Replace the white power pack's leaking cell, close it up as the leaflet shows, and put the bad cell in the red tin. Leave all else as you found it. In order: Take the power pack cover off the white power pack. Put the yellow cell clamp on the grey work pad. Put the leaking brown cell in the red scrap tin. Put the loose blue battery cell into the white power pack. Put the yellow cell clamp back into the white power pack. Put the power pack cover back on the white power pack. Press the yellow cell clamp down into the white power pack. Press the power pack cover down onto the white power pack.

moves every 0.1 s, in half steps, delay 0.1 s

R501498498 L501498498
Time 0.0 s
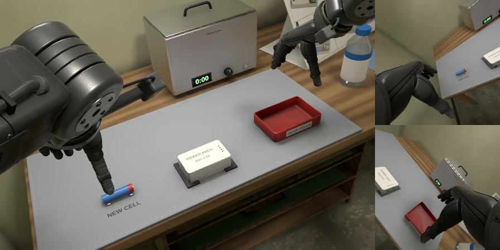C540 R539594399500600500436500577080t513490603i518589604m503590605r489590602l476588586e630555373 L457578329500600500564500423081t513510603i518411604m503410605r489410602l476412586e444525241

Lm500501500
Li498500500m500516499r500509501l500502501
Li497500500m500537488r500536496l502520506
Li496500500m501547468r502553473l505545497
Li497500500m502535463r502543457l506551473
Lm501515474r502520463l504532460
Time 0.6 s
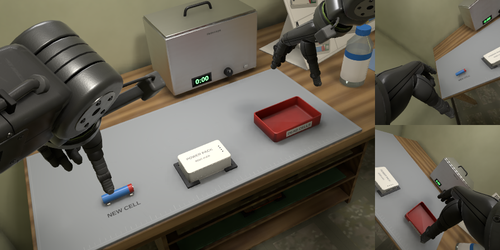C540 R539594399500600500436500577080t513490603i518589604m503590605r489590602l476588586e630555373 L457578329500600500564500423065t513510603i514411604m504456584r490458587l479447589e444525241

hold
Lm500501495r500500495l500500488
Lm500500496r500500498l500500496
Rm500499500 Lr500500498
Ri498500500m500484499r500491501l500498501
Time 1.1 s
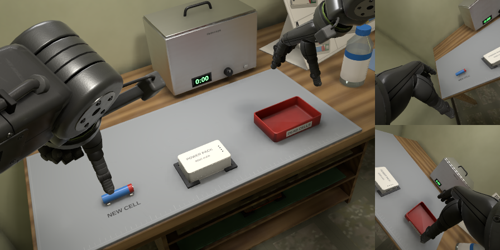C540 R539594399500600500436500577080t513490603i518589604m503589605r489590602l476588586e630555373 L457578329500600500564500423061t513511603i513412604m505463563r491467558l482468551e444525241

Ri496500500m500463488r500464495l502480506 Lr500500498
Ri496500500m501453468r502447473l505455497
Ri497500500m502465463r502457456l506449473
Rm501485474l503469461 Lr500499499
Rl502490471
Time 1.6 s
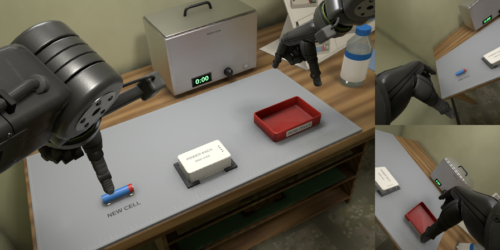C540 R539594399500600500436500577061t513490603i513589604m505537569r491533563l482532564e630555373 L457578329500600500564500423061t513511603i513412604m505463563r491467556l482468550e444525241

Rm500499495l500500487
Rm500500496r500501496l501500495 L501500498
R488506492499502504500t500505501i500496501 L506510508503498497500
R468516487495504509500 L513524522509498490500
R444530478489508516500t500505501i500495501 L522542541517494482500
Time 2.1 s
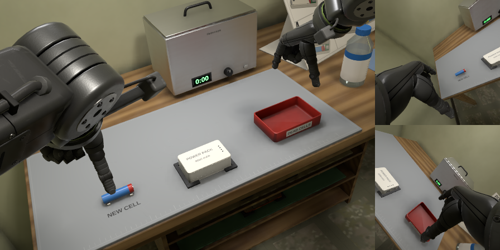C540 R538595399499600500437500578057t513492604i513586605m505537563r491534556l482533550e630555373 L458579330501600501564500423061t513511603i513412604m505463563r492466556l482468550e444526241

R423542472485512523500t500507502i500493502r500500499 L527558559525492476500
R406552466484516529500t500519502i500481502m501500497r500500498l500500498 L534572572528490473500
R399556462481516532500t500506501i500494501m500500499r500500499l500500499 L540580580531490469500
R393560460481516532500t501516500i501484500m500500498r500500498l500500499e422522528 L544584581534490468500e488562567
R391560459480516534500t501528496i502473496m500500497r500500497l500500498 L544584583534490466500e490576568
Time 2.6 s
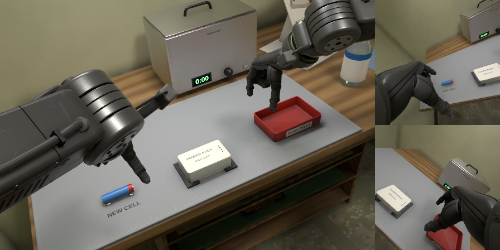C540 R517606392479597488446499584034t513507606i513571607m505537561r491534555l482533549e616558380 L466594347520596521569501428061t513511603i513412604m505463563r492466556l482468550e440536254

R395558460483516533500t500490498i500511498m500500501r500500501l500500501 L544584583534490466500e492586566
R401556462483516531500 L544586583534490466500e494602565
R416546466484514527500i499524499m500500502r500500502 L542584580534490466500e500608560
R433536473488512522500m500500501 L541578576534490468500
R457524482492508514500 L536566564528492473500
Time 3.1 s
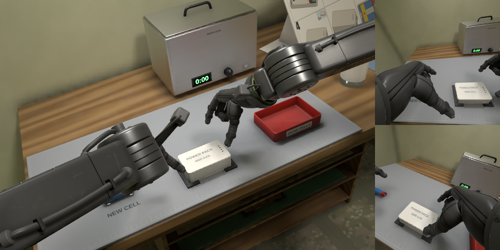C540 R498616385460589480455500589047t513499605i513580605m505537562r492533555l482533550e602564383 L474610364538582542574500433061t513511603i513412604m505463563r492466556l482468550e439551265

R478512490 L530552550522492479500
L518534532516494486500
R499500496 L510518515
hold
hold
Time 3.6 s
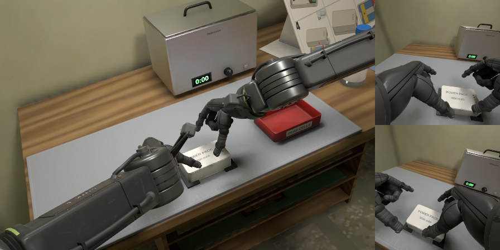C540 R494619383455587479457500590049t513497604i513581605m505537562r492533555l482533550e598568383 L479619373545571554577500436061t513511603i513412604m505463563r492466556l482468550e441567271

hold
hold
hold
R501498498 L501498498
hold
R501496498
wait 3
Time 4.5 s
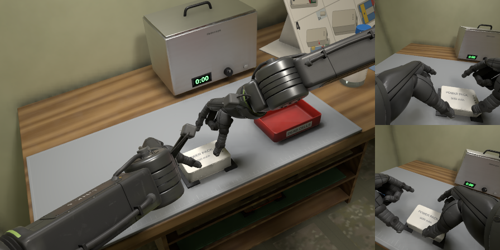C540 R494619383455587479457500590049t513497604i513581605m505537562r492533555l482533550e598568383 L479619373545571554577500436061t513511603i513412604m505463563r492466556l482468550e441568271

R495506495499500502500t500501500i500499500 L506514502
R488514490 L509532505
R481522486 L512548508e514536518
R479526486 L514552510e515534521
R481530486 L510546509
R482532489 L510538507
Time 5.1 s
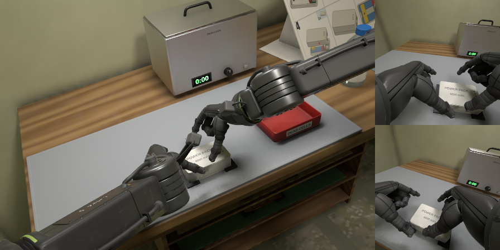C540 R491622381455586478457500590048t513498604i513580605m505537562r492533555l482533550e595570383 L480626375545571554577500436061t513511603i513412604m505463563r492466556l482468550e443573274

R490532493 L507530504
R493530494 L507526504
R499524496 L507524504
R501520498 L507522504
L503516503
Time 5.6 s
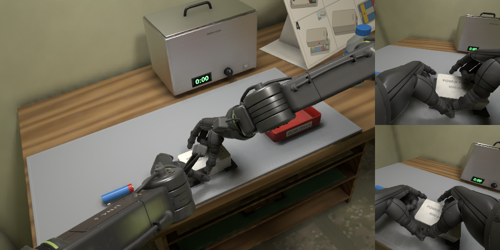C540 R489629380455586478457500590048t513498604i513580605m505537562r492533555l482533550e591575382 L482633377545571554577500436061t513511603i513412604m505463563r492466556l482468550e445579276

hold
R501500498
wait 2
Rt500506500i500495500 Lt500495501i500506501
L501500498t500489501i500511501
Ri500495500 L501502498t500488501i500512501
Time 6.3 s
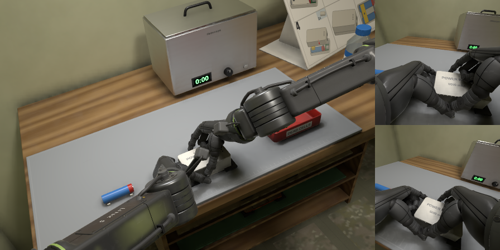C540 R489630380455586478457500590046t513499604i513579605m505537562r492533555l482533550e591575382 L482635377545571554577500436059t513509604i513414605m505463563r492466556l482468550e446580276

Rt499505500i499495500 Lt500487500i500498499
Rt499505500i499495500 Lt499491502i499508502
Ri499500500 L501502496t500472500i501529501m501500497r500500498l500499498
Rt500508500i501491500 Lt501456494i503550494l501500498
Rt502526497i503471496m500500498r500500498l500500498 L501504498t502451489i503553490r500500497l501500498
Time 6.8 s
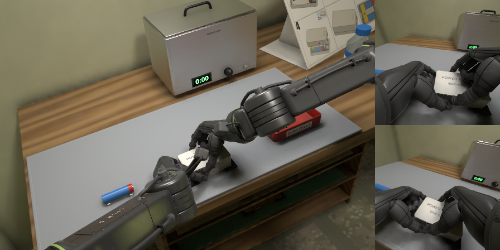C540 R489630380455586478457500590037t512506604i512575605m505537562r492533555l482533550e591575382 L482635377545571554577500436046t514499605i514418606m505463562r492466555l482467550e446580276

Rt504542488i505455486m500500497l501500498 Lt503452487i501546487m500500497l501500498
Rt505546484i506452482r500500497 Lr500500498
Rt505547483i506451481m500500497l501501498 Lm500500497r500500498l500500498
Ri505451481r500500498 Lm500500497r500500498l500500498
Rm500500497r500500498l500500498
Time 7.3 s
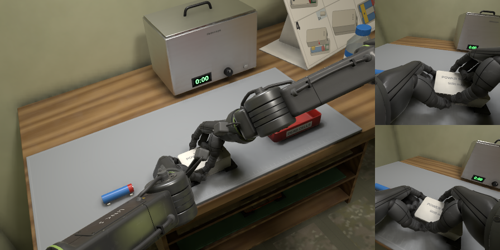C540 R489630380455586478457500590033t513509605i512574605m505537559r492533553l483533548e591575382 L482635377546570554577500436040t513496605i517426607m506463557r492467552l483467547e446580276

Rr500500498l500500498 Lt503453488m500500498r500500498l500499498
R499498502499500504500 L500508500m500500498r500500498
R501498502497500510500i506449481m500500498r500500498l500500498 L500510500
R501496502496500513500 L500512500
R501494502496500515500e519504499 Lm500499499r500499499l500499499
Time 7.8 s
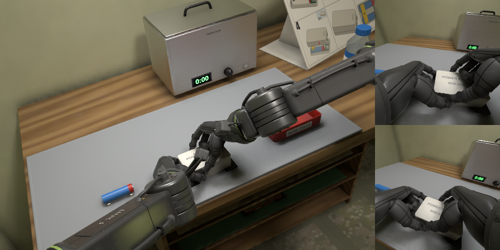C540 R489630379453585477456500590033t513510605i513575605m505537555r492533550l482533544e592576382 L482635377546570554577500436040t514496605i517425607m506463554r492467549l482466544e446580276

R501492502494500515500m500501498r500501499l500501499 L499514502
R501488502494500513500
R501488502
R500490500t505543483r500501499l500501499 Lr500499499
R500492500
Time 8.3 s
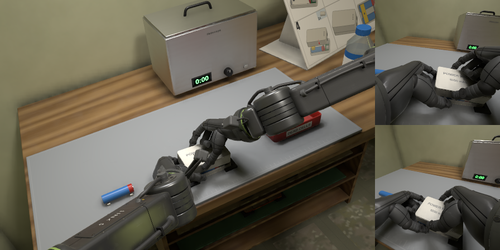C540 R489628380446580474456500590033t513511605i512576604m505538553r492534548l482534543e596576382 L482635377546570554576500436040t514496605i518426607m506462553r492466548l482465543e446580276

R500494500499500502500
hold
Rt504542484r499501499
hold
Lt502452487r499499499
hold
R499502502
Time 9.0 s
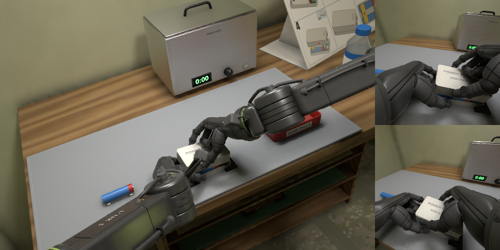C540 R489627380445579473456500590033t513512605i513576604m505538553r491536547l482535542e596576382 L482635377546570554576500435040t514496605i518426607m506462553r491464547l482465543e446580276

hold
R499502504
hold
hold
R499500502t504539486i505451485r500501500 L501506502t501463493i498536493
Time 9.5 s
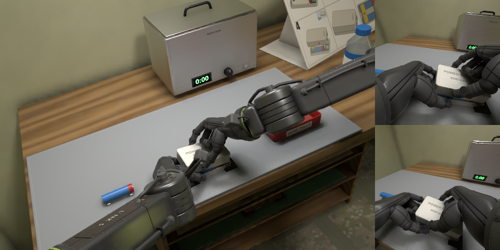C540 R489627380445579473456500590033t513511605i513576604m505538553r491536547l482535542e596576382 L482635377546570554576500435040t514496605i518426607m506462553r491464547l482465543e446580276

R499496502t503531491i504459491 L501502502t500487500i499512500
R500486500504502495500t502525494i502465494 L501498502t500501500i500499500e501492504
R500476500505500489500t502522496i501469496 L500496500t501501500i501498500e501492504
R502464509509500484500t502521497i502474497 Lt501501500i501497500e501492504
R507458529510498480500t501521497i503477498 Li500497500
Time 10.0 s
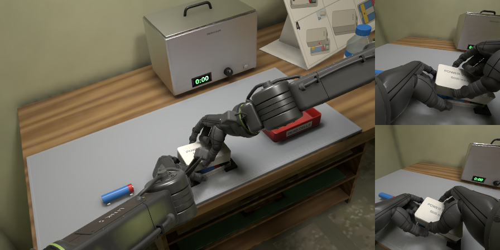C540 R489624381449582475456500590035t513507604i512572605m505538553r491536547l482535542e595573383 L482635377545571554577500436045t513500605i518424607m506462553r491464547l482465543e446579276

R515466564507500483500t501520497i503479498
R523484596t501519498i502481498 L501494498
R528496616t500518498 L499476496t502499501i500499500
R528500618i501482499e515486500 L496458493
R524504602502500501500t501517499e506490500 L493446490499504502500t501500501i500501500r500500501
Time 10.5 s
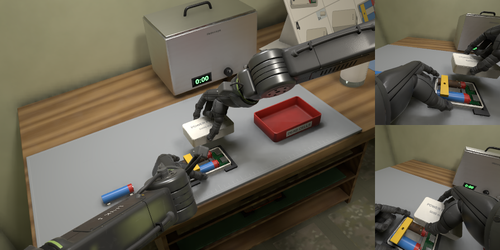C540 R493621400455587477456501590036t513507604i513572605m505538553r491536547l482535542e597567383 L482632377545571554577500436046t515500606i518421607m506462553r491464547l482465543e445577276

R519508580e500494500 L493446490496510505500t499503499i498498499m500501504l500501503
R513518551e494502500 L497458495493520510500t498504499i496495499m500502506r500502505
R508530529i500483499 L500474500490530514500t498504499m500501506r500501503l500501505
R503538513 L503486503487534515500i497496499m500500505r501502504
R501542504 L503490505487536517500t499502499m500500504r501502503l501501503
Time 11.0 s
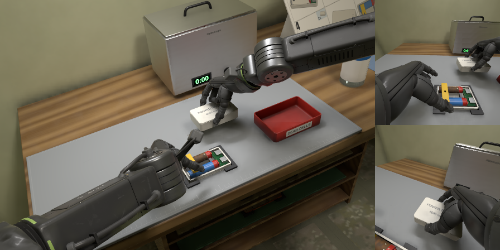C540 R496625411455587478456500590036t513506605i512572606m505538553r491536547l482535542e597567383 L481624376547576546568502427052t513505605i514417606m506464559r491466551l481467547e443568276

R501542498 L505490505486536519500r500501503l501501502
R501536496 L505490505487536517500l501500501e536412543
R501524496 L505490505487532515500t500501500l500500501e540416542
L501492502490524512500r500499501e538432535
L499492502493514509500e527458524
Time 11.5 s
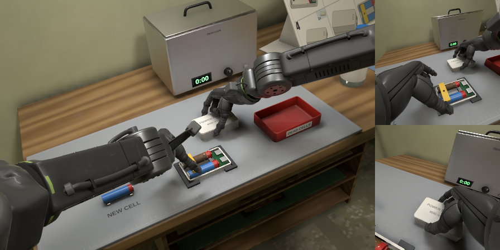C540 R496632412455587478456500590036t513506605i512572606m505538553r491536547l482535542e596571383 L482623377546585526548501412054t513506604i513416605m506464562r492467554l482467550e448552282

R501502498 Lr500499501
Lr500500501
Rt500516499i502484499
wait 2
Rt500509500i501492500 L504508499t500494500i500504500
Rt500501500i499500500 L508516500500502500500i500510500
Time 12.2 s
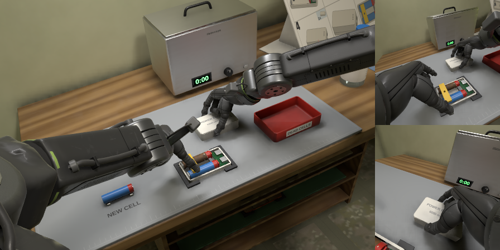C540 R496633412455587478456500590036t513506605i513572606m505538553r491536547l482535542e596571383 L482622377545586522544500410054t513506604i513416605m506464562r492466556l482467550e451547285

Rt500499500i499501500 L510522501
R501498496t500499500i500502500 L510522501t500496500i500503500
R502490494t500498500i500502500 L506522502t500498500
R501480496t500498500i500503500 L504520499t500493500i500505500m500500499r500500499l500500499
R499470496t499495500i500505500m500499503r500498502l500499503 L502520499t500498500i500500499m500499500r500499500l501500500
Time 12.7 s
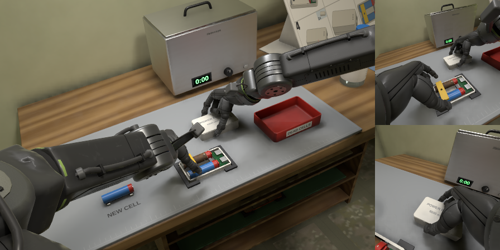C540 R496633412455587478456500590040t514503605i512575606m505538553r491536547l482535542e596571383 L484627378545587521543500410042t513499605i513424606m506464562r492466556l482467550e451551286

R499466496t499496500i500504500m500500505r500499502 L501518496t500496500i500501500r500499500
R501474496m500500505r500498505l501498505 L501514498t500501500i500498500m500500501r500500501
R501486498m500500505r500500504l501499502 L501506498
Rm500499504r500500502l500500501 Lt500501500
Rm500499504r500500502l500500501
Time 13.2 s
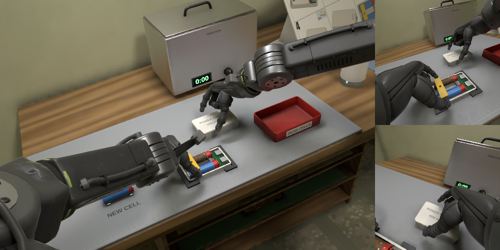C540 R496628411455587478456500590047t513499605i512579606m505537559r491534552l482533547e597569383 L484630378545587521543500410039t513496605i513426606m506463563r492466556l483467550e451554287

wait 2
Rr500500502l501500501
Rl500500501
R501496496l500500501
R502496494l500500501
Rr500499501
R499498496l501500501
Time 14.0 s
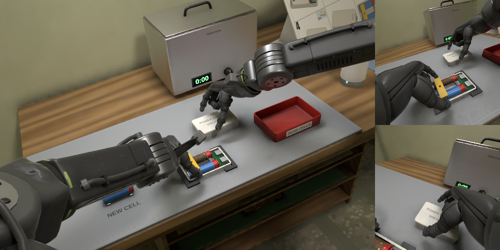C540 R496627411455587478456500590047t513498605i512580606m505536562r491534555l482533549e597569383 L484630378545587521543500410039t513496605i513426606m506464563r492466556l483467550e451555287

hold
hold
hold
R498498483499500502500t500505500i500496500 Lt500496500i500504500
R496496468t500511500i500490500
R495496451499500504500t500512500i500490500 Lt500496500i500504500
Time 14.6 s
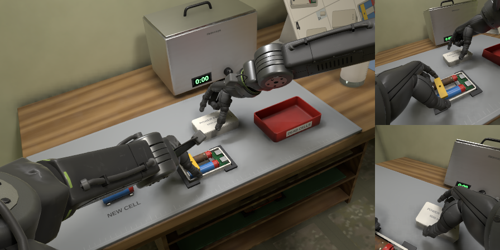C540 R496627411455586478456500590045t513499605i512579606m505536562r491533556l482533550e597569383 L484630378545587521543500410038t513495605i513427606m506464563r492466556l483467550e451555287

R493496442499500504500t500511500i500490500 Lt500496500i500504500
R490496437498500506500t500509500i500490500e504506499 Li500504500
R491496435496500505500t500509500i500489500 Lt500496500i500499500
R491496435496500505500t500508500i500494500 Lt500494500i500507500m500500499r500500499
R491496435496500505500t500501500i501494499 Lt501477496i502524496m500500498r500500498l500500498
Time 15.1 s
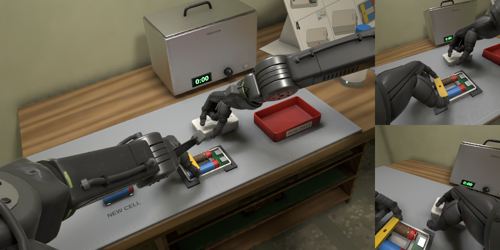C540 R494627399452585477456500590020t513516605i512562606m505536562r491533556l482533550e599571383 L484630378545587521543500410031t513491605i513430606m506464563r492466556l483467550e451555287

R491496435t501515496i503480494m500500498r500501498l500500499 Lt503462488i504539487m500500497r500500497
R491496435498500506500t500503500i500498500m500501500r500501500l500499500 Lt504458484i505542483m500500497l500500498
R492500438t501514496i501489496m500500499r500500499l500500499 Lt505457483i505543481m500500497r500500498l501500498
R492504446498500506500t499496501i498509502m500500501r500500501l500500501 Lm500500497r500500498
R496514463 Lr500500498l501500498
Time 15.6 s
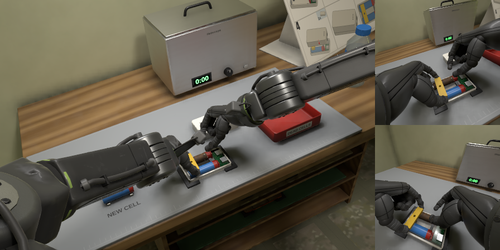C540 R492626385449583476457500590000t513529603i514548603m505537561r492534555l482533549e598575382 L484630378545587521543500410027t512487605i513432605m506463558r492466553l483467547e451555287

R498522479 Lm500500497r500500498l500500498
R500522492
R501518496 Li507544482m500500498r500500498l500500498
R501514498 Lt503458483m500500498r500500498
R501514498 L501498498
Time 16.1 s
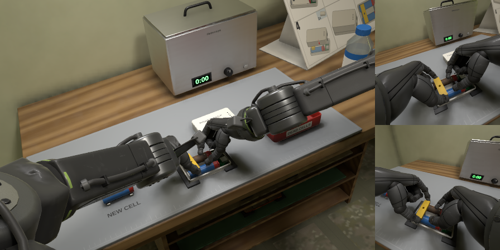C540 R492630381448582475457499590011t513523604i512556605m505536562r492534556l482533550e598577382 L484630378545587521543500410027t514487605i512431605m506463555r492467550l483467545e451555287

Rt499499501 L501496498
R499514498499500498500 L500492500t502459483m500499499r500499499l500499499
L498488499
L498486499
Rt497501500i499501501 L500484500
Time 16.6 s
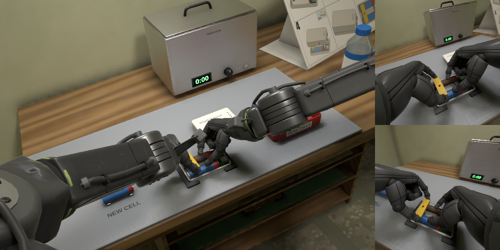C540 R492630382448582476457499590013t514520605i513556605m505536562r492534556l482533550e598578382 L484629378545587522543500410027t513486605i511431605m506463553r492466548l482466543e451553287

R501512498t497502499 L498480499i508546481r499499499l500499500
R501506498e498496501 L489476501
R499498498e495490503 L476476506
R498490499501500496500t497503499i498502501 L453486512e512472508
R496482499 L437500516e524472519
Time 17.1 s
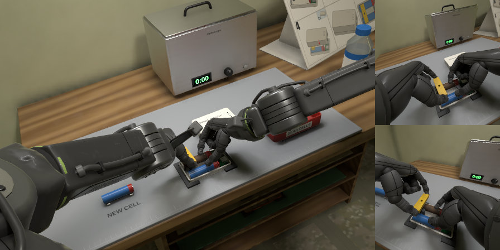C540 R492630382448582476457499590012t513521605i513556605m505536562r492534556l482533550e598577382 L482625378545586521543500410027t513486604i511430605m506462553r491465547l482465543e452549286

R496478501507500491500 L423504522e502512507
R496482499513502485500t501500500i500499499 L419504523t502460483i507546481r500499499
R494486500519502478500 L419508521
R492492498522504473500 L423514516
R491492502526504468500t501499500 L430518514
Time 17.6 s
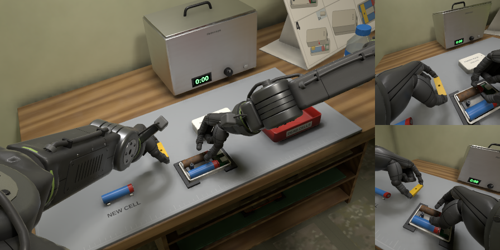C540 R491627382456588483457497590011t512523604i512557605m505536562r492534556l482533550e592573383 L465626383545587521543500410027t509485604i514430605m506462553r491464547l482465543e449558285

R492494500526504466500 L448524508t508461484
R489492501529504464500 L470534504
R487494501529504464500e427474494 L485538500t511461484
R487494501528504466500e424460491 L496538499
R489496501525502470500e426452490 L501526498
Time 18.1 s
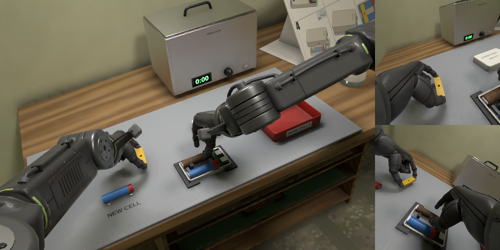C540 R489626384479598502458489590012t512522604i512557605m505536562r492534556l482533550e578567382 L457632385546586521543500410027t509485604i515430605m506462553r491464547l482465543e449569284

R493496502522502475500e437456487 L502512499
R496496501513502483500
hold
hold
Lt507460484
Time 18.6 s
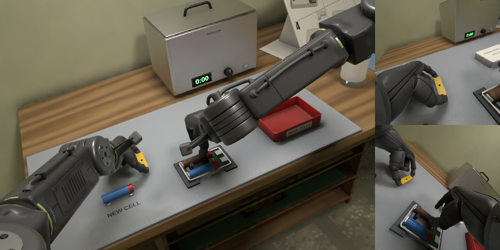C540 R488626384493599514458484589012t512522604i512557605m505536562r492534556l482533550e570561380 L456635385546586521543500410027t512485604i514430605m506462553r491464547l482465543e449570284

hold
hold
hold
hold
R504500501
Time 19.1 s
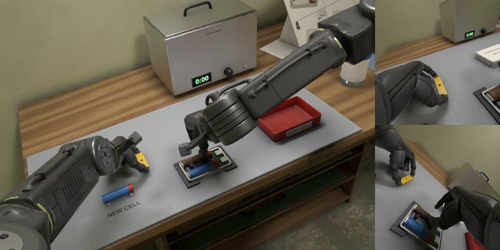C540 R488626384493599514458485589012t512522604i512557605m505536562r492534556l482533550e570561380 L456635385545587521543500410027t513486604i514430605m506462553r491464547l482465543e449570284

hold
hold
hold
hold
R496506499e487494496 Lt503476494i501528494e503504505
R493514496e481496495 Lt500498500i500503500
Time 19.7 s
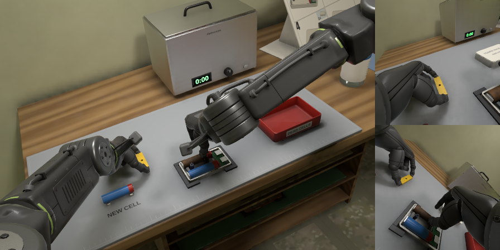C540 R488626385493599514458485589012t512522604i512557605m505536562r492534556l482533550e570561380 L456635385545587521543500410027t513486604i514430605m506462553r491464547l482465543e449570284

R491518495502500499500e475494491 L502500501t500501500i501499500
R493520496e477496494 L499498502t499501500i501498500
R495518496e481502493 L500482500t499501500i500498500
R496516499500500500500 L501464498501500502500t499502499i500498500
R501520496 L497454487497500510500t499509499i500493500m500501503r500500501l500501502
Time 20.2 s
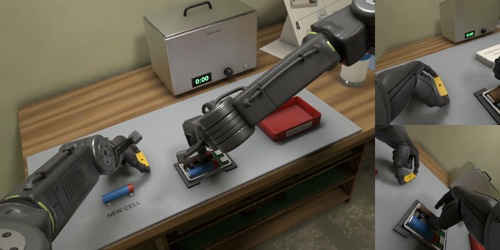C540 R487629384494599515458484589012t512522604i512557605m505536562r492534556l482533550e567560379 L456634386546586521543500410032t514489605i514427605m506462553r491464547l482465543e449570285

R502516499 L493454473493500517500t499510500i499492501m500500505r500502505l500501503
R502510499 L487466457486500527500t500507500i499496500m500500505r500501504
L480478445482500534500t500502500i499501500m500500505r500501506l501501504e497420487
L474486435481498540500i500504500m500500504e493436479
R501500498 L473488432480498542500i500503500m500500503r500501504l500501503e489454472
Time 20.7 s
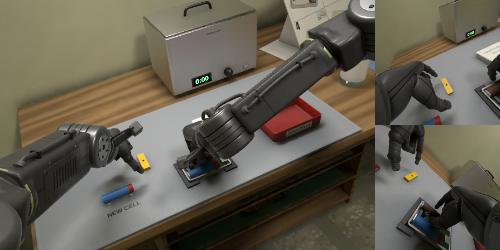C540 R487633384494599514458484589012t512522604i512557605m505536562r492534556l482533550e566562379 L454627380533593516543500410044t513498604i513421605m506463559r492466552l482467547e448556283

L476488437481500540500m500500502r500500502e485476471
L479490442482500536500l500500501e487486473
L484492454485500531500e489496480
Rt500500501 L487494465489500524500e492500485
L494496478494500515500
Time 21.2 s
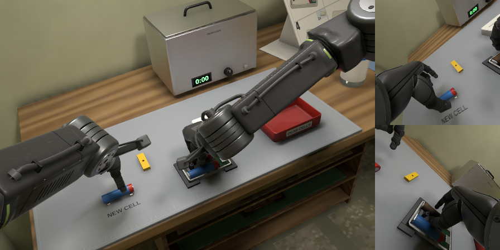C540 R487633384494599514458484589012t512522604i512557605m505536562r492534556l482533550e566562379 L447625366505600503544500410042t513498604i513424605m506463562r492466555l482467550e444549276

hold
hold
L501498498
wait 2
Rt500507499i500495500 L502502499t500494501i500506500
L502506499t500488501i500511500
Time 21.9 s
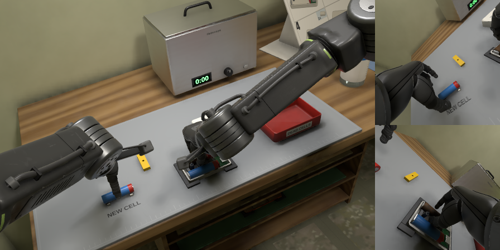C540 R487633384494599514458484589011t512522605i512556605m505536562r492534556l482533550e566562379 L446625364500600501544500410042t513498604i513424605m506463562r492466555l482467550e444549275

Rt500504500 L502510499t500488500i500512500
Rt501500500i501495500 L502510499t500491500i500512500
Rt501503499i501498499 L502510501t500493500i500505500
Rt501509497i501494498m500500499r500500499l500500499 L502510501498500499500t500497500
Rt501514496i501491497m500500497r500500497l501500498 L502510499t500498499i500506499r500500499
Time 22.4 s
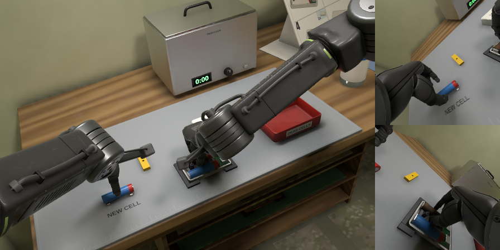C540 R487633384494599514458484589007t513524605i513552606m505536562r492534556l482533550e566562379 L446627364500600501544500410020t513484605i513439605m506463562r492466555l482467550e444550275

Rt501514496i501490497 L502510499t500499500i500502500r500501500
Rm500500497l501500498 L502510499t500498500i500502500r500501500
Rm500500497r500500498l501500498 L502510501t500493499i500505499m500500499r500500499l500500499
R502492501r500500498 L502512499t500499500i500501500m499500500r500499500l501500500
R502486501m500500497r500500498l500500498 L501512498i500498500
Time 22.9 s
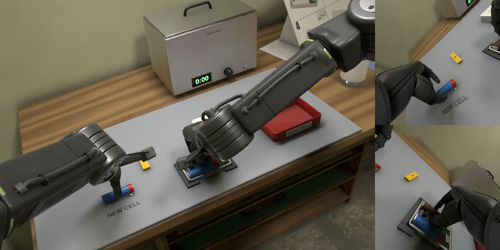C540 R487633384494599514458484589005t512526604i513551605m505537558r492534553l483533548e566562379 L447629364500600500543499410014t513480604i513443605m506463562r492467555l482467550e444551276

R502482501 L501514498t500502501m500500501r500500501l500500501
R501480498i502489496m500500498r500500498l500500498 L501514498t500501500
R501476496m500500498r500500498e497476497 L502514499
R501472496e493468496 L502514499
R501462498m500501498r500501498l500501499e493456494
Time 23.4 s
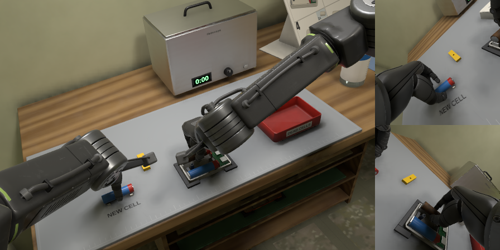C540 R487629384493599514458484589005t512526604i513551605m505537555r492534550l482533545e566558379 L447633364500600500544499410016t513480604i513441605m505463562r492466556l482467550e444554277

R500456500e497458495
R502468499e502476499
Re500490500 Le500508500
Rr500501499l500501499
hold
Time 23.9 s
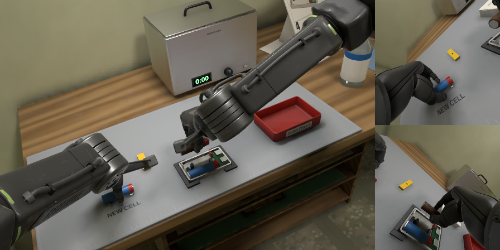C540 R487623384494599514458484589005t512526604i513551605m505538553r492535548l482534544e566553378 L447633364500600500543499410016t513480604i513441605m505463562r492466556l482467550e444555277

hold
hold
R513498506 Lt500495500i500504500
R526496511498500499500
R544496521496500499500
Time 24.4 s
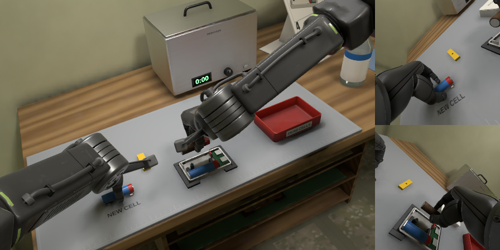C540 R488623385494599514458484589005t512526604i513551605m505538553r492535547l482535543e567553378 L447634364500600500543499410013t513478604i513443605m505463562r492466556l482467550e444555277

R555496526494500498500 Lt500496500i500504500
R568496533494500498500e567492514 Li500504500
R577496538495500496500e575490513 Lt500496500i500504500
R582496539495500496500e582492510 Lt500498499i500502499
R584496540495500496500e585496507 Lt501494498i501506498m500500499r500500499l501500499
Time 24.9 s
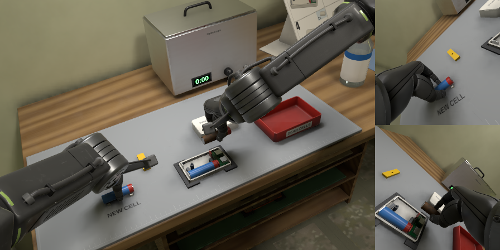C540 R502622392495599510457488590005t512526604i513551605m505538553r492535547l482535543e583551382 L447634364500600500544499410007t513474605i513447605m505463562r492466556l482467550e444555277

R584496542493500496500e584498503 Lt501490497i502510497m500500497r500500497l501500498
R586496542493500496500e585500499 Lt501489497i502510497
R586496542493500496500e585502494 Lt501489497i501510497m500500497l501500498
R586494542494500498500e584502490 Li501510497m500500497r500500498l501500498
R586496542495500496500e587508487 L501490498r500500498
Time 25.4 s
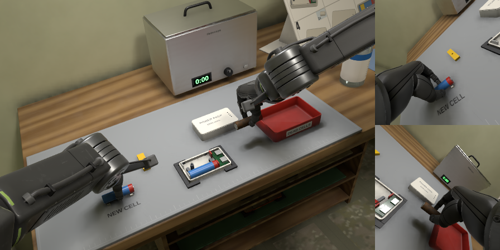C540 R518622401497600506457493590005t512526604i513551605m505538553r492535547l482535543e599551382 L447634364500600500544499410005t513473604i513448605m505463559r492466553l483467548e444555277

R584496540493500496500e585522484 L501480498m500500497r500500498l500500498
R581496539 L501466498
R577496536495502496500 L506456500m500500498r500500498l500500498
R564500530 L526452509504500501500m500500498r500500498
R549506524496500499500 L552456521508500500500
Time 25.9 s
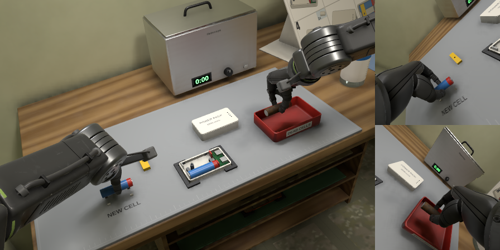C540 R537621410500600501457499590005t512526604i513551605m505538553r492535547l482535543e619555378 L448627365500600500544500410005t513473604i514448605m506463555r492467550l482467545e444551276

R531514515 L582472535511500497500
R515518506 L604488545514500495500m500499498r500499499l500499499e530504548
R504514499501500498500 L619500552516500496500e539514561
L622504553518498497500e544520564
L617504549518498497500e546524560
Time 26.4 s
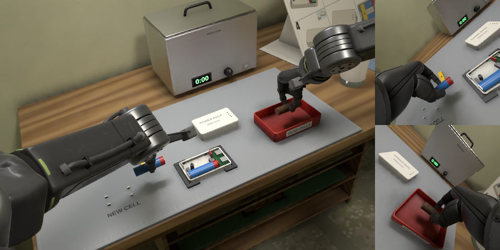C540 R541624412500600500457500590005t512526604i513551605m505538553r492535547l482535543e622556377 L466624374502600508544507410006t513473604i514448605m506462553r492466548l482466544e448551283

L606504544516498496500r499499499l500499499
R501498498 L587502537514500495500
L565502526511500497500
L539500515
hold
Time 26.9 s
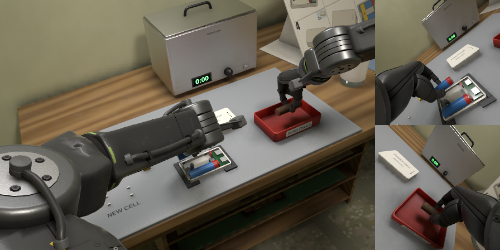C540 R541624412500600500457500590005t512526604i513551605m505538553r492535547l482535543e622557377 L486625383504598518545514412006t513473604i514448605m506462552r491465547l482465543e457556294

Lr500499499
hold
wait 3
R497496495
hold
hold
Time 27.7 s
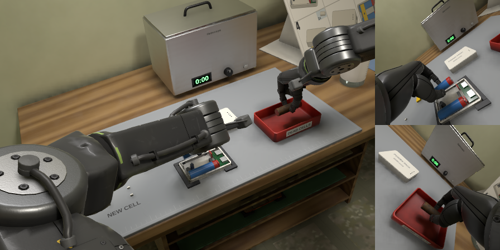C540 R541624412500600500457500590005t512526604i513551605m505538553r492535547l482535543e622557377 L487625384504598519545515412006t513473604i514448605m506462552r491464547l482465543e458557295

hold
hold
R499508496499500504500 L499510496
R497518495496500505500 L497520495
R497522495e495502503 L497524495
R497522497 L499522498
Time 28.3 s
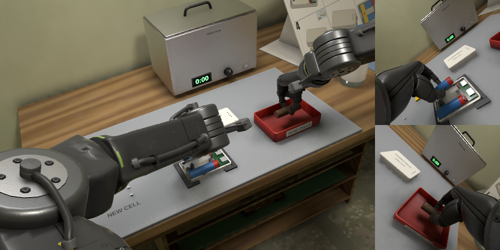C540 R540626412499600499457500590005t512526604i513551605m505538553r492535547l482535543e622557377 L487627384504598519545515412006t513473604i514448605m506462552r491464547l482465543e458558295

R499520498 L499514498
R499520498 L497506495
R501520498 L497502495
R501518498 L497502495499500502500
R499512498 L499504496498500508500
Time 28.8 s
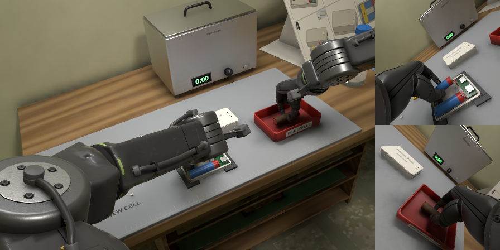C540 R540631412498600499457501590005t512526604i513551605m505538553r492535547l482535543e620558378 L486630383504598519545515412006t513473604i514448605m506462552r491464547l482465543e458561295

L501504498494500513500
L502506499493500517500
L502508499494500515500
L502510499495500511500e513512512
L502510499e506518508
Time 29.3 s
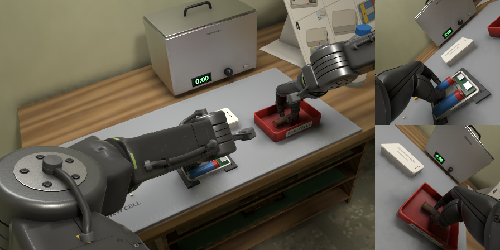C540 R540633412498600499457500590005t512526604i513551605m505538553r492535547l482535543e620559378 L487632383495599515543516411006t513473604i514448605m506462552r491464547l482465543e460560297

L502508499e503520503
L502504499
Rt502512496r499501499
hold
R501498498
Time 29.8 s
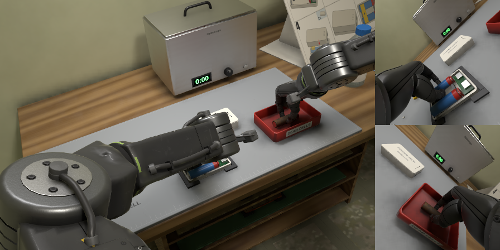C540 R540633412498600499457500590005t513527604i513551605m505538553r491536547l482535543e620559378 L487633384493599514543516411006t513473604i514448605m506462552r491464547l482465543e461563298

hold
hold
Rt501506499i501494499 Lt501494499i500505499
Rt499500500i500499500 Lt501500500i500501500
Rt500499500i500501500 Lt500501500i500499500
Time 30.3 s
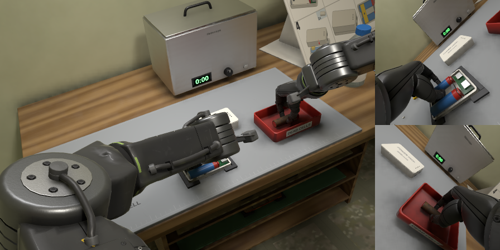C540 R540633412498600499457500590006t513526604i513552606m505538553r491536547l482535543e620559378 L487633384493599514543515411006t513473604i513447605m506462552r491464547l482465543e461563298

Rt500498500i500501500 Lt500502500i500499500
Rt500498500i500502500 Lt500502500i500498500
Rt500498500i500503500 Lt500503500i500497500
Rt500492500i500508500m500499503r500499503l500500502
Rt500490500i499511500m500499506l500499503 Lt500503500
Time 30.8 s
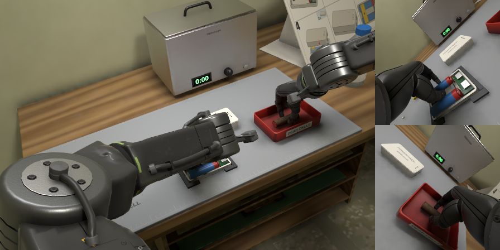C540 R540633412498600499457500590013t512522605i513557606m505537554r491536547l482535543e620559378 L487633384493599514543515411010t513476604i513444605m506462552r491464547l482465543e461563298

Rm500499506r500498506l501497504 Lt500504500
Rm500500505r500500503l501499504
Rt500498500m500500504r500500503l500500503 Lt500504500
Rl500500502
Rr500500502 Lt500504501
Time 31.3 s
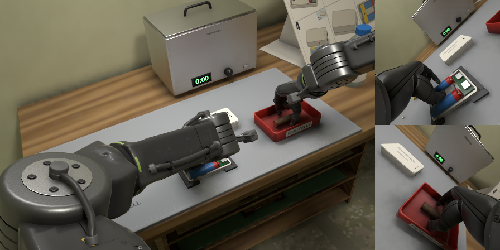C540 R540633412498600499457500590025t512514605i512565606m505536561r491535553l482533548e620559378 L487633384493599514543515411011t513476604i513443605m506462552r491464547l482465543e461563298

Rl501500501 Lt500505501
hold
Rr500499501
R501488496 L502490494
R501470496 L502474494t500506501
R490450497 L487460496498500499500
R471436498 L463452500496500499500
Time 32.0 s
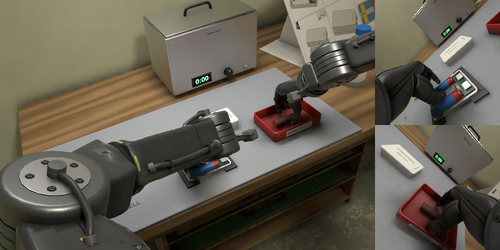C540 R540631412498600499457500590025t512513605i512566606m505536562r491534555l482533550e621558378 L487632383493599514543515411013t513478604i513443605m506462552r491464547l482465543e461562298

R442442500 L430460505491500495500t500499500m500501503r500500501l500500501
R408466502501500498500e408474526 L402480510487502494500t500497500m500502506r500501503l500501503
R381486502e380478529 L385494512486502492500i500499500m500502506r500502506l500502505
R368498503502500499500e364488525 L385502510486502492500m500500505
R369500501e363498516 L400502508489502495500m500499504r500500503l500500503
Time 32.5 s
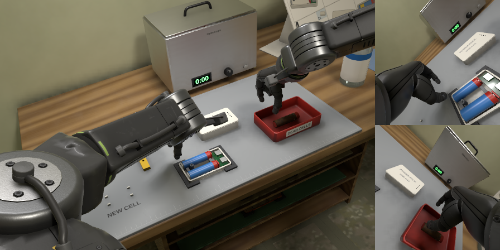C540 R524622412499600499457501590025t512513605i512566606m505536562r491534555l482533550e603553382 L470626385497600506543506410013t513479605i513443605m506464558r492466551l482467546e456559293

R378502499e374504506 L424500506490502497500r500500503l500500502
R394502500502500501500 L448498502494500498500r500500502
R417502500 Lm500500501r500500502l501500501
R442500499 Ll501500501
R469498498502500501500
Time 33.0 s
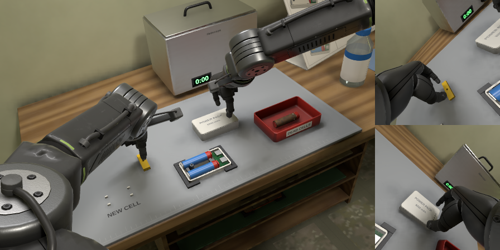C540 R502623413500600499457501590025t512513605i512566606m505536562r491534555l482533550e584553382 L457626386500600500542500409014t513479605i513442605m506463561r492466555l482467549e455560292

hold
hold
L501500498
hold
Rt500498500i500502500 Lt500503500i500497500
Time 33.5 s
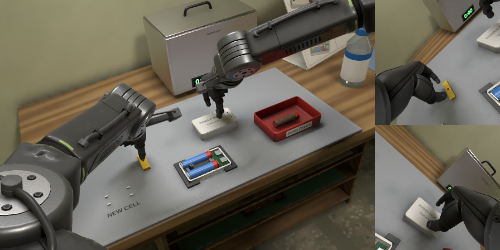C540 R498623413500600500457500590025t512513605i512566606m505536562r491534555l482533550e580554382 L456626386500600500542500409014t513479605i513442605m506463562r492466555l482467550e455560292

R502502499t500492500i500508500 L502506501t500508500i500492500
R502504501t500487500i500513500 L502514501t500513500i499487500
R502506501 L504520501t500514500i499487500
R500508500 L504522501
R501508498 L502524501i500496500
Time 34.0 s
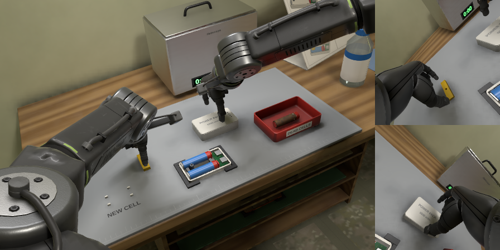C540 R498624413500600500457500590043t512501605i512578606m505536562r491534555l482533550e580554382 L457629386500600500543500410034t513493605i512428606m506463562r492466555l482467550e456562293

R501510498 L502524501
R501508498 L501524498e508516508
R501508498 L501522498e509510507
hold
L501508496
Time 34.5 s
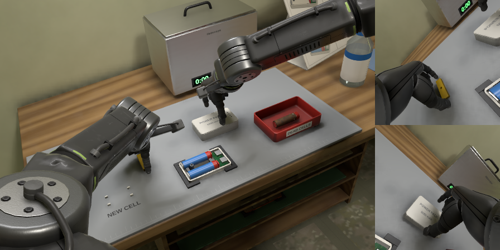C540 R498626413500600500457500590045t512500605i512579606m505536562r491534555l482533550e580555382 L457634387500600500542500409039t513496605i512426606m506463562r492466555l482467550e457565294

L501502496
R501498496
Lt500498500i500503500
Lt501493500i501508500m500500499r500500498l500500499
Lt501488500i501513500m500500497l500500498
Lt501488499i501512499r500500497l501500498
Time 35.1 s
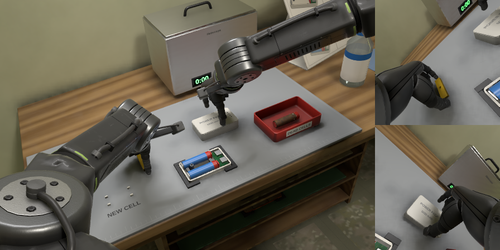C540 R498626413500600500457500590045t512500605i512579606m505536562r491534555l482533550e580556382 L457635387500600500542500409035t513493605i513429606m506463561r492466554l482467549e457565295

L501492498t500488499i501512499m500500497l501500498
L501478498t500488498i501512498m500500497r500500498l501500498
L510458494t500487499i501513499r500500498l500500498
L526442489m500500497r500500498l500500498
L553444480r500500498l500500498
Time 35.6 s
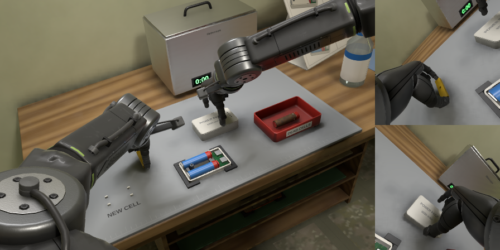C540 R498626413500600500457500590045t512500605i512579606m505536562r491534555l482533550e580556382 L458631386500600500543500410030t513490605i513432605m506463557r492466551l482467546e457563294

L585462470e501462498
L603480464m500500498r500499498l500499498e507468504
L606492463e512478510
L595496466e513488512
L576498471e513492512
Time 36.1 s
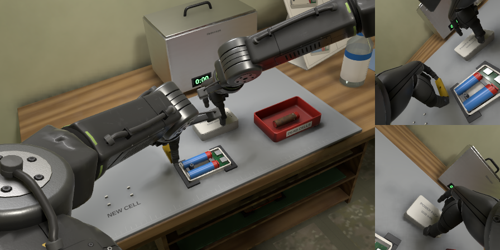C540 R498626413500600500457500590045t512500605i512579606m505536562r491534555l482533550e580556382 L476624381499600500543501410030t513490605i513432606m506463554r492465548l482466543e456555293

L553498480501498498500t501488498m500499499r500499499l500499499
hold
L512500493
hold
hold
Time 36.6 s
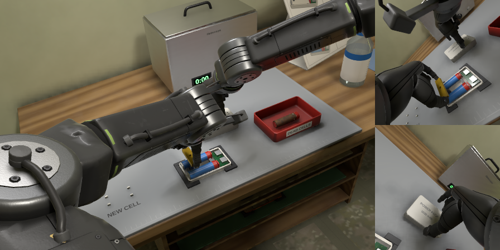C540 R498626413500600500457500590045t512500605i512579606m505536562r491534555l482533550e580556382 L484624378500600501544501410030t513490604i513432606m506462553r492464547l482465542e458554295

L501498498
R501500498 L501500498
R501508498502500499500 L501506498497500503500
R501516498 L501514498496500505500
R501520498 L501516498
R501518498 L499516498
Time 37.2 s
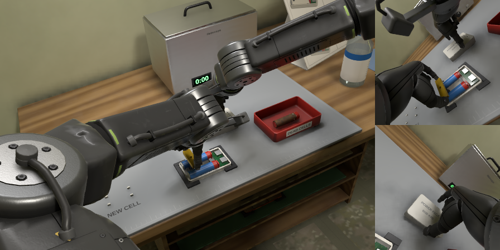C540 R498628413500600500457500590045t512500605i512579606m505536562r491534555l482533550e579556382 L485626378498600499543500410030t513490604i513432606m506462553r492464547l482465542e459555295

R501518498 L499516498
R499518496 L501514498
R499516498 L501510498
R501514498
hold
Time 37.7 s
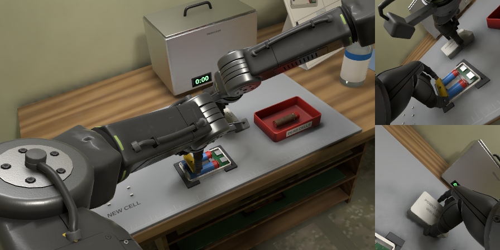C540 R498632413500600501457500590045t512500605i512579606m505536562r491534555l482533550e578559382 L484629378498600499544500410030t513490604i513432606m506462553r492464547l482465542e459557296

hold
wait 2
Rt500505500i500497500 Lt501494500i500506500
Lt500499500i500501500
Ri500497500 Lt500501500i500499500
Rt500504500i500497500 Lt500502500i500499500
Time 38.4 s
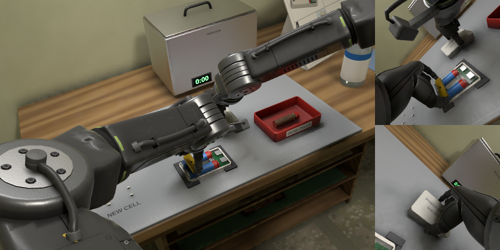C540 R498633413500600501457500590040t512504605i512576606m505536562r491534555l482533550e578559382 L484629378498600499543500410032t513491604i513431606m506462553r492464547l482465542e459557296

Rt500504500i500497500 Lt500502500i500498500
Ri500497500 Lt500503500i500497500
Rt500502500 Lt500503500
Rt501506500i501493500m500500498r500500499l500500499 Lt500502500m500501504r500500501l501502502
Rt501511500i501489500m500500497r500500497l500500498 Lm500502506r500501505l500502504
Lm500501507r500500504l500501503
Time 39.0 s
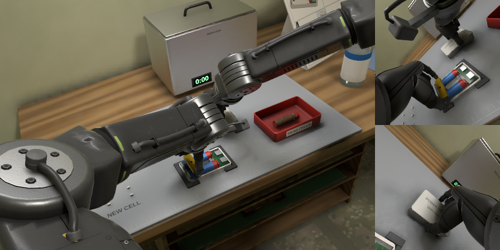C540 R498633413500600501457500590036t513506605i513574605m505537560r491534554l482533549e578559382 L484629378498600499543500410037t513495604i513428606m506463556r492465549l482467544e459557296

Rt501513499i501488499m500500497l501500498 Lm500500505r500501502l500500505
Rr500500498l501501498 L501498496m500500504r500502503
R501494498m500500497r500500498 L501490496
R501486498t500512499r500500498l500500498 L501478496r500500503
R501476496 L496472507r500500501l500500501
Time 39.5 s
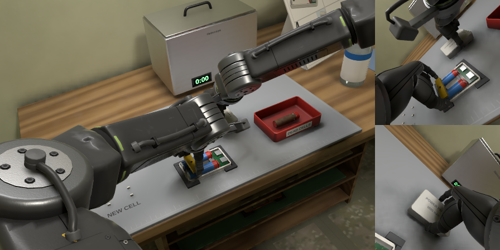C540 R498632413500600501457500590035t513507604i513573605m505537556r491534551l482534546e578559382 L485628378498600499543500410037t513495604i513428606m506464562r492467554l482467549e459556296

R501464496m500500498r500500498l500500498e498482499 L487478523501500498500r500499501
R499458498e501476498 L480490536
R498458499e501478498 L479498540501500496500
R499468498i500488500m500501498r500501499l500501499e501482498 L485500531
R501480496e498492499 L491500516
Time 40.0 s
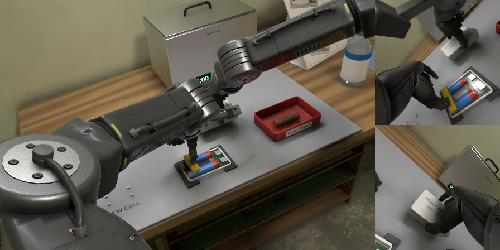C540 R498625413500600501457499590036t513507604i513573605m505537554r492534549l482534544e579556382 L482626384500600499543499410037t513495604i513428606m506464562r492466555l482467550e461557297

R501490496
hold
Rr500501499 L501498498
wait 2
L501504498502500501500
L501510498
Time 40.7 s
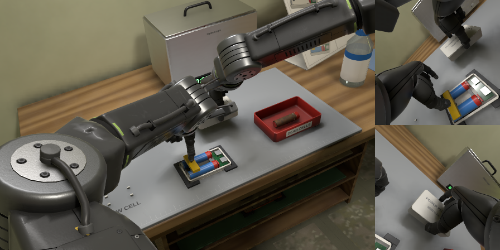C540 R498624413500600501457500590036t513507604i512573605m505538553r492535547l482535543e580554382 L481626386500600499543499410037t513495604i513428606m506464562r492466555l482467550e462557298

L499516496
L499516496
L499518496t500499500
L499522498
L499524498e505508504
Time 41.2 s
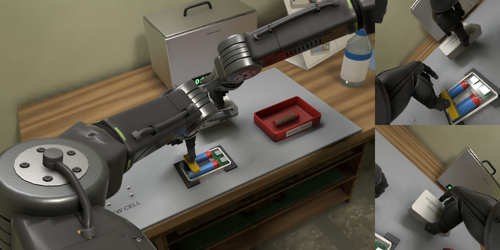C540 R498624413500600501457499590036t513507604i512573605m505538553r492535547l482535543e580554382 L481628385500600500543500410037t513495604i513428606m506464562r492466555l482467550e462559298

L499524498502500501500t500499501
L499524498
L499522498
L499514498
L499502496
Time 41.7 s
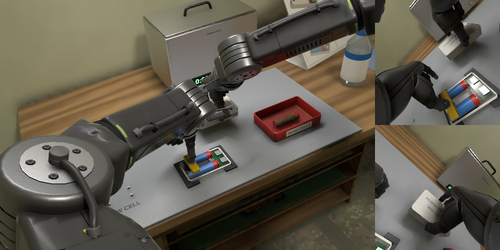C540 R498624413500600501457499590036t513507604i512573605m505538553r492535547l482535543e580555382 L481628386501600499543498410037t512495604i513428606m506464562r492466555l482467550e462559299

L497486495t501498501
L494472492504500501500
L488464484508500492500
L482464474511500482500t500501500
L472472465514500473500
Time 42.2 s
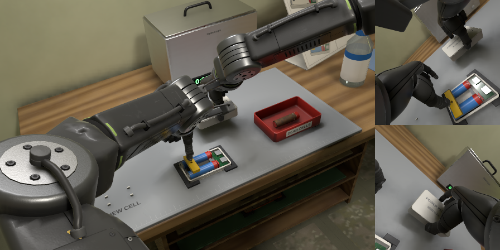C540 R498624413500600501457500590036t513507604i512573605m505538553r492535547l482535543e580555382 L480624384503600501544500410035t513493605i513428606m506464562r492466555l482467550e460557297

R499498496 L464480457515500467500t500501499
R497498489 L461484452518500464500e433514421
R492496477 L460482449519500462500e438514418
R489496466 L460482449519500462500
R485496458 L460484449517500461500
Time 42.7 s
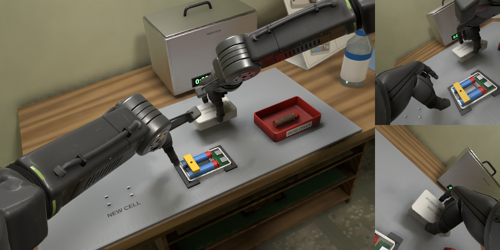C540 R497623411500600501457499590036t513507604i512573605m505538553r492535547l482535543e579554382 L473619376527595514544501410036t513494604i513428606m506464562r492466555l482467550e447557282

R483494456500498500500 L463484454516500463500
R483494456 L466486459515500467500
R486494459 L474488466512500472500
R489496464498498499500 L480492474510500480500
R492496475 L490496483
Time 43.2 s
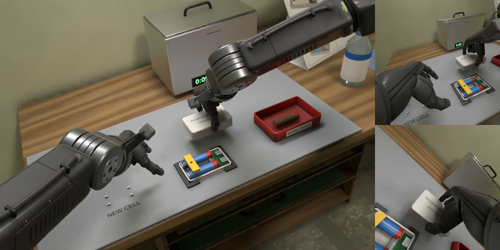C540 R494623401500600501456500590036t513507604i512573605m505538553r492535547l482535543e576553381 L467616367550583524544500410036t513494604i513428606m506464562r492466555l482467550e438562264

hold
Rt499512499i502487500r500501499
hold
hold
hold
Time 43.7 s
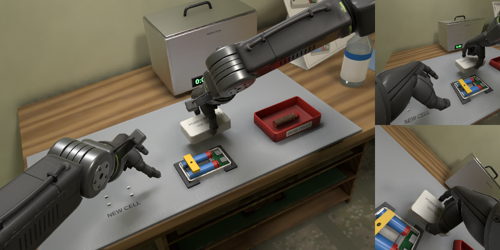C540 R493622400501600500456500590036t511507604i513573605m505538553r492536547l482535543e576553381 L466616366551582525544501410036t513494604i513428606m506464562r492466555l482467550e437563262

hold
R502500501
Rt502512500i500488500
hold
R502498499
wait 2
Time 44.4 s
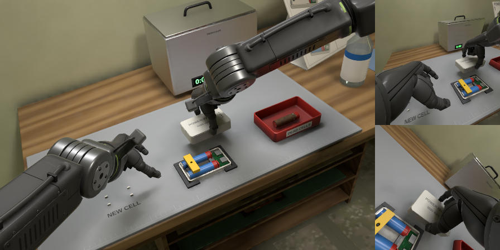C540 R493623400501600500456500590036t512507605i513573606m505538553r492536547l482535543e576553381 L466616366551582525544501410036t513494604i513428606m506464562r492466555l482467550e438563262

R500498479501500502500
R497498460501502502500
R496498439
R493498428502502501500e477494494
R494500424e475494493
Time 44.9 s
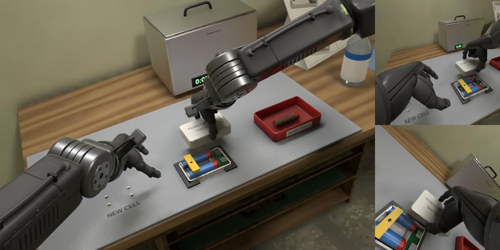C540 R493622395499600501456499590036t512507605i513573606m505538553r492536547l482535543e575553381 L466616366551582525544500410036t513494604i513428606m506464562r492466555l482467550e438563262

R495500428502502501500e475496493
R497506445499502502500e479500494
R498512464
R499518481
R500522492t502512499
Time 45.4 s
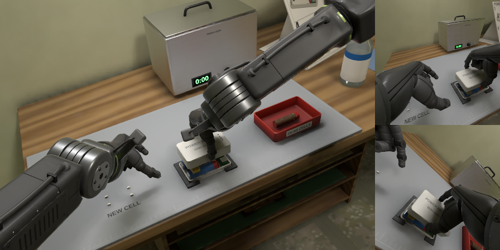C540 R492623382498600501458498591036t512507605i513573606m505538553r492536547l482535543e571552379 L466616366551582525544500410036t513494604i513428606m506464562r492466555l482467550e438563262

R501522496
R502522499
R502522499
R502522499
hold
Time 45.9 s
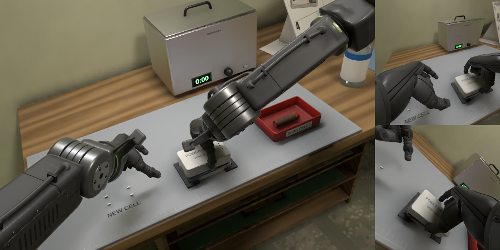C540 R492629381499600501458499591036t514507604i513573606m505538553r492536547l482535543e570556379 L466616366551582525544501410036t513494604i513428606m506464562r492466555l482467550e438563262

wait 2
Rt500509500i500490500
Rt500503500i500497500
Rt500499500i500501500
Rt500499500i500501500
Rt500498500i500502500
Rt500498500i500502500
Rt500497500i500503500
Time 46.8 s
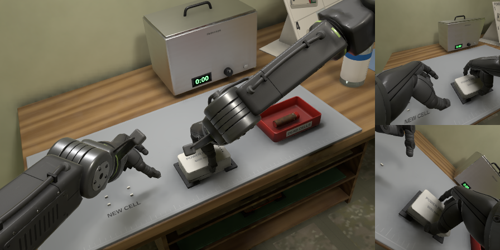C540 R492630381499600501458499591040t513504604i513576606m505538553r492536547l482535543e569556379 L466616366551582525544501410036t513494604i513428606m506464562r492466555l482467550e438563262

Rt500496500i500502500m500499503r500499502l500500501
Rm500499506r500499503l501498502
Rt499498500m500499506r500498506l500499504
Rm500500505l500499503
Rm500500504r500500503
R500496500r500500502l500500501
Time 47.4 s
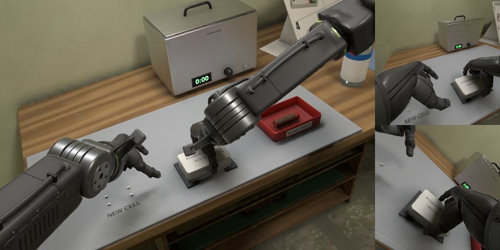C540 R492630381499600501458499591044t513500604i513578606m505536559r492534552l482533547e569556379 L466616366551582525544501410036t513494604i513428606m506464562r492466555l482467550e438563262

R502482501l500500501
R499466504r500500502l500500501
R492464521r500500502l501500503
R482474536501498498500e493486496
R476488547499498498500l500500501 Le501496504
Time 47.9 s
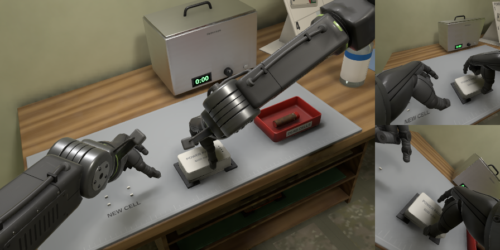C540 R491626383499600501458499591044t513500604i513578606m505536562r492534555l482533549e570554379 L466616366551582525544501410036t513494604i513428606m506464562r492466555l482467550e438563262

R477496546
R485502531
R494510515
R499514504
R500516500
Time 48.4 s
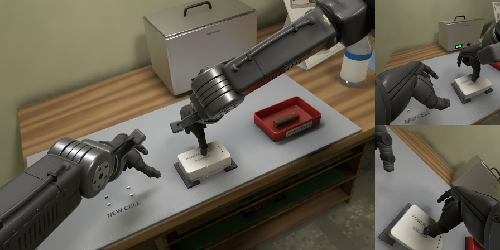C540 R487626390500600500457500590044t513500604i513578606m505536562r492534556l482533550e568554379 L466616366551582525544501410036t513494604i513428606m506464562r492466555l482467550e438562262

R502518501
R502524501 L502500499
R502528499
R502530499
hold
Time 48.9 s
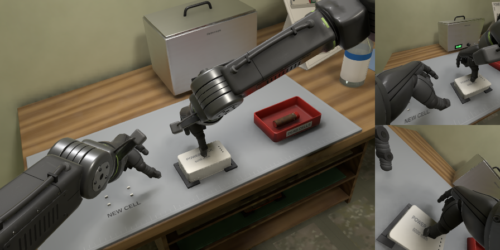C540 R487627390500600499457501590046t512499604i513578606m505536562r492534556l482533550e568555379 L466616366551582525544501410036t513494604i513428606m506464562r492466555l482467550e438562262

Rt502502501
Rt502503501
Rt503503501
hold
Rt503504501
R505522497t504504501
R505514495
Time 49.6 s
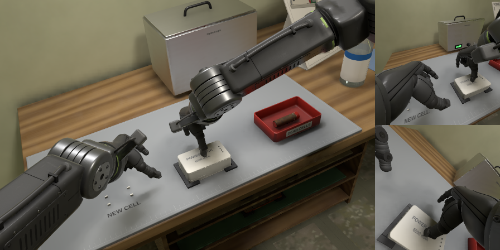C540 R486627390500600497457502590046t511499604i513578606m505536562r492534556l482533550e567556379 L466616366551582525544501410036t513494604i513428606m506464562r492466555l482467550e438562263

R505504495
R505494497t504504501
R505482497
R505466497
R518454497501500504500t500500501
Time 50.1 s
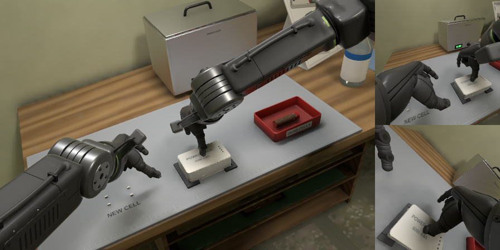C540 R487625390500600500457500590042t515503605i513578606m505536562r492534556l482533550e569554379 L466616366551582525544500410036t513494604i513428606m506464562r492466555l482467550e438562262

R539454494497500512500t498498500e555474511
R565458491492500523500
R591464488488500530500t498498499
R604468485485500533500
R604470485483500533500
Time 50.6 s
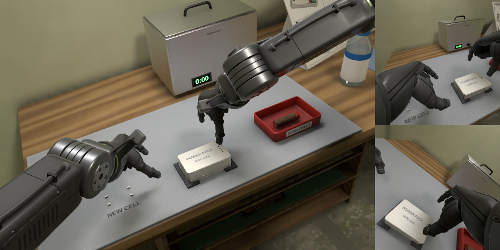C540 R498617389487599495457499590044t513500605i513578606m505536562r492534556l482533550e583551382 L466616366551582525544501410036t513494604i513428606m506464562r492466555l482467550e438562262

R589474487484500529500
R571480491487500523500
R548488492492500514500
R526494495
hold
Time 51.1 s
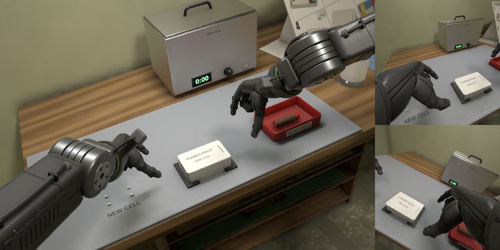C540 R513612387470594486457499590045t512500604i513578606m505536562r492534556l482533550e610554381 L466616366551582525544501410036t513494604i513428606m506464562r492466555l482467550e438562262

hold
hold
hold
R501498498499500502500
hold
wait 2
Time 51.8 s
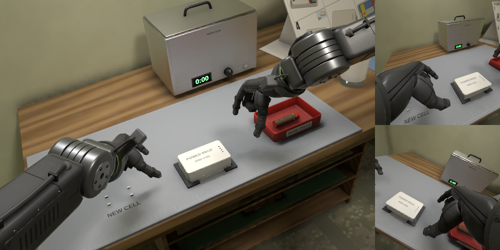C540 R514612387469594486457500590045t512500604i513578606m505536562r492534556l482533550e612555380 L466616366551582525544501410036t513494604i513428606m506464562r492466555l482467550e438562262

hold
hold
hold
hold
hold
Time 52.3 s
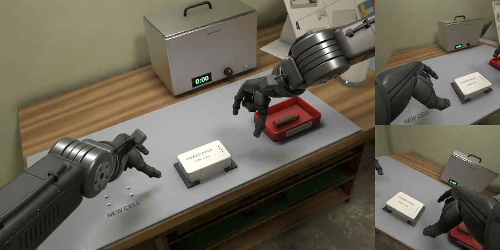C540 R514612387469594485457500590045t512500604i513578606m505536562r492534556l482533550e612555380 L466616366551582525544501410036t513494604i513428606m506464562r492466555l482467550e438562262

hold
hold
hold
hold
hold
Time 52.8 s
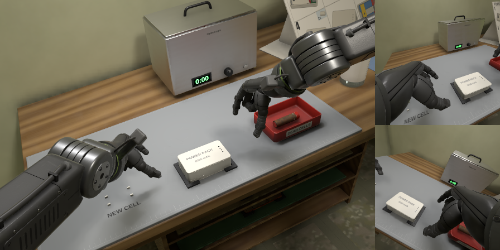C540 R514612387469594485457500590045t512500604i513578606m505536562r492534556l482533550e612555380 L466616366551582525544501410036t513494604i513428606m506464562r492466555l482467550e438562262

done
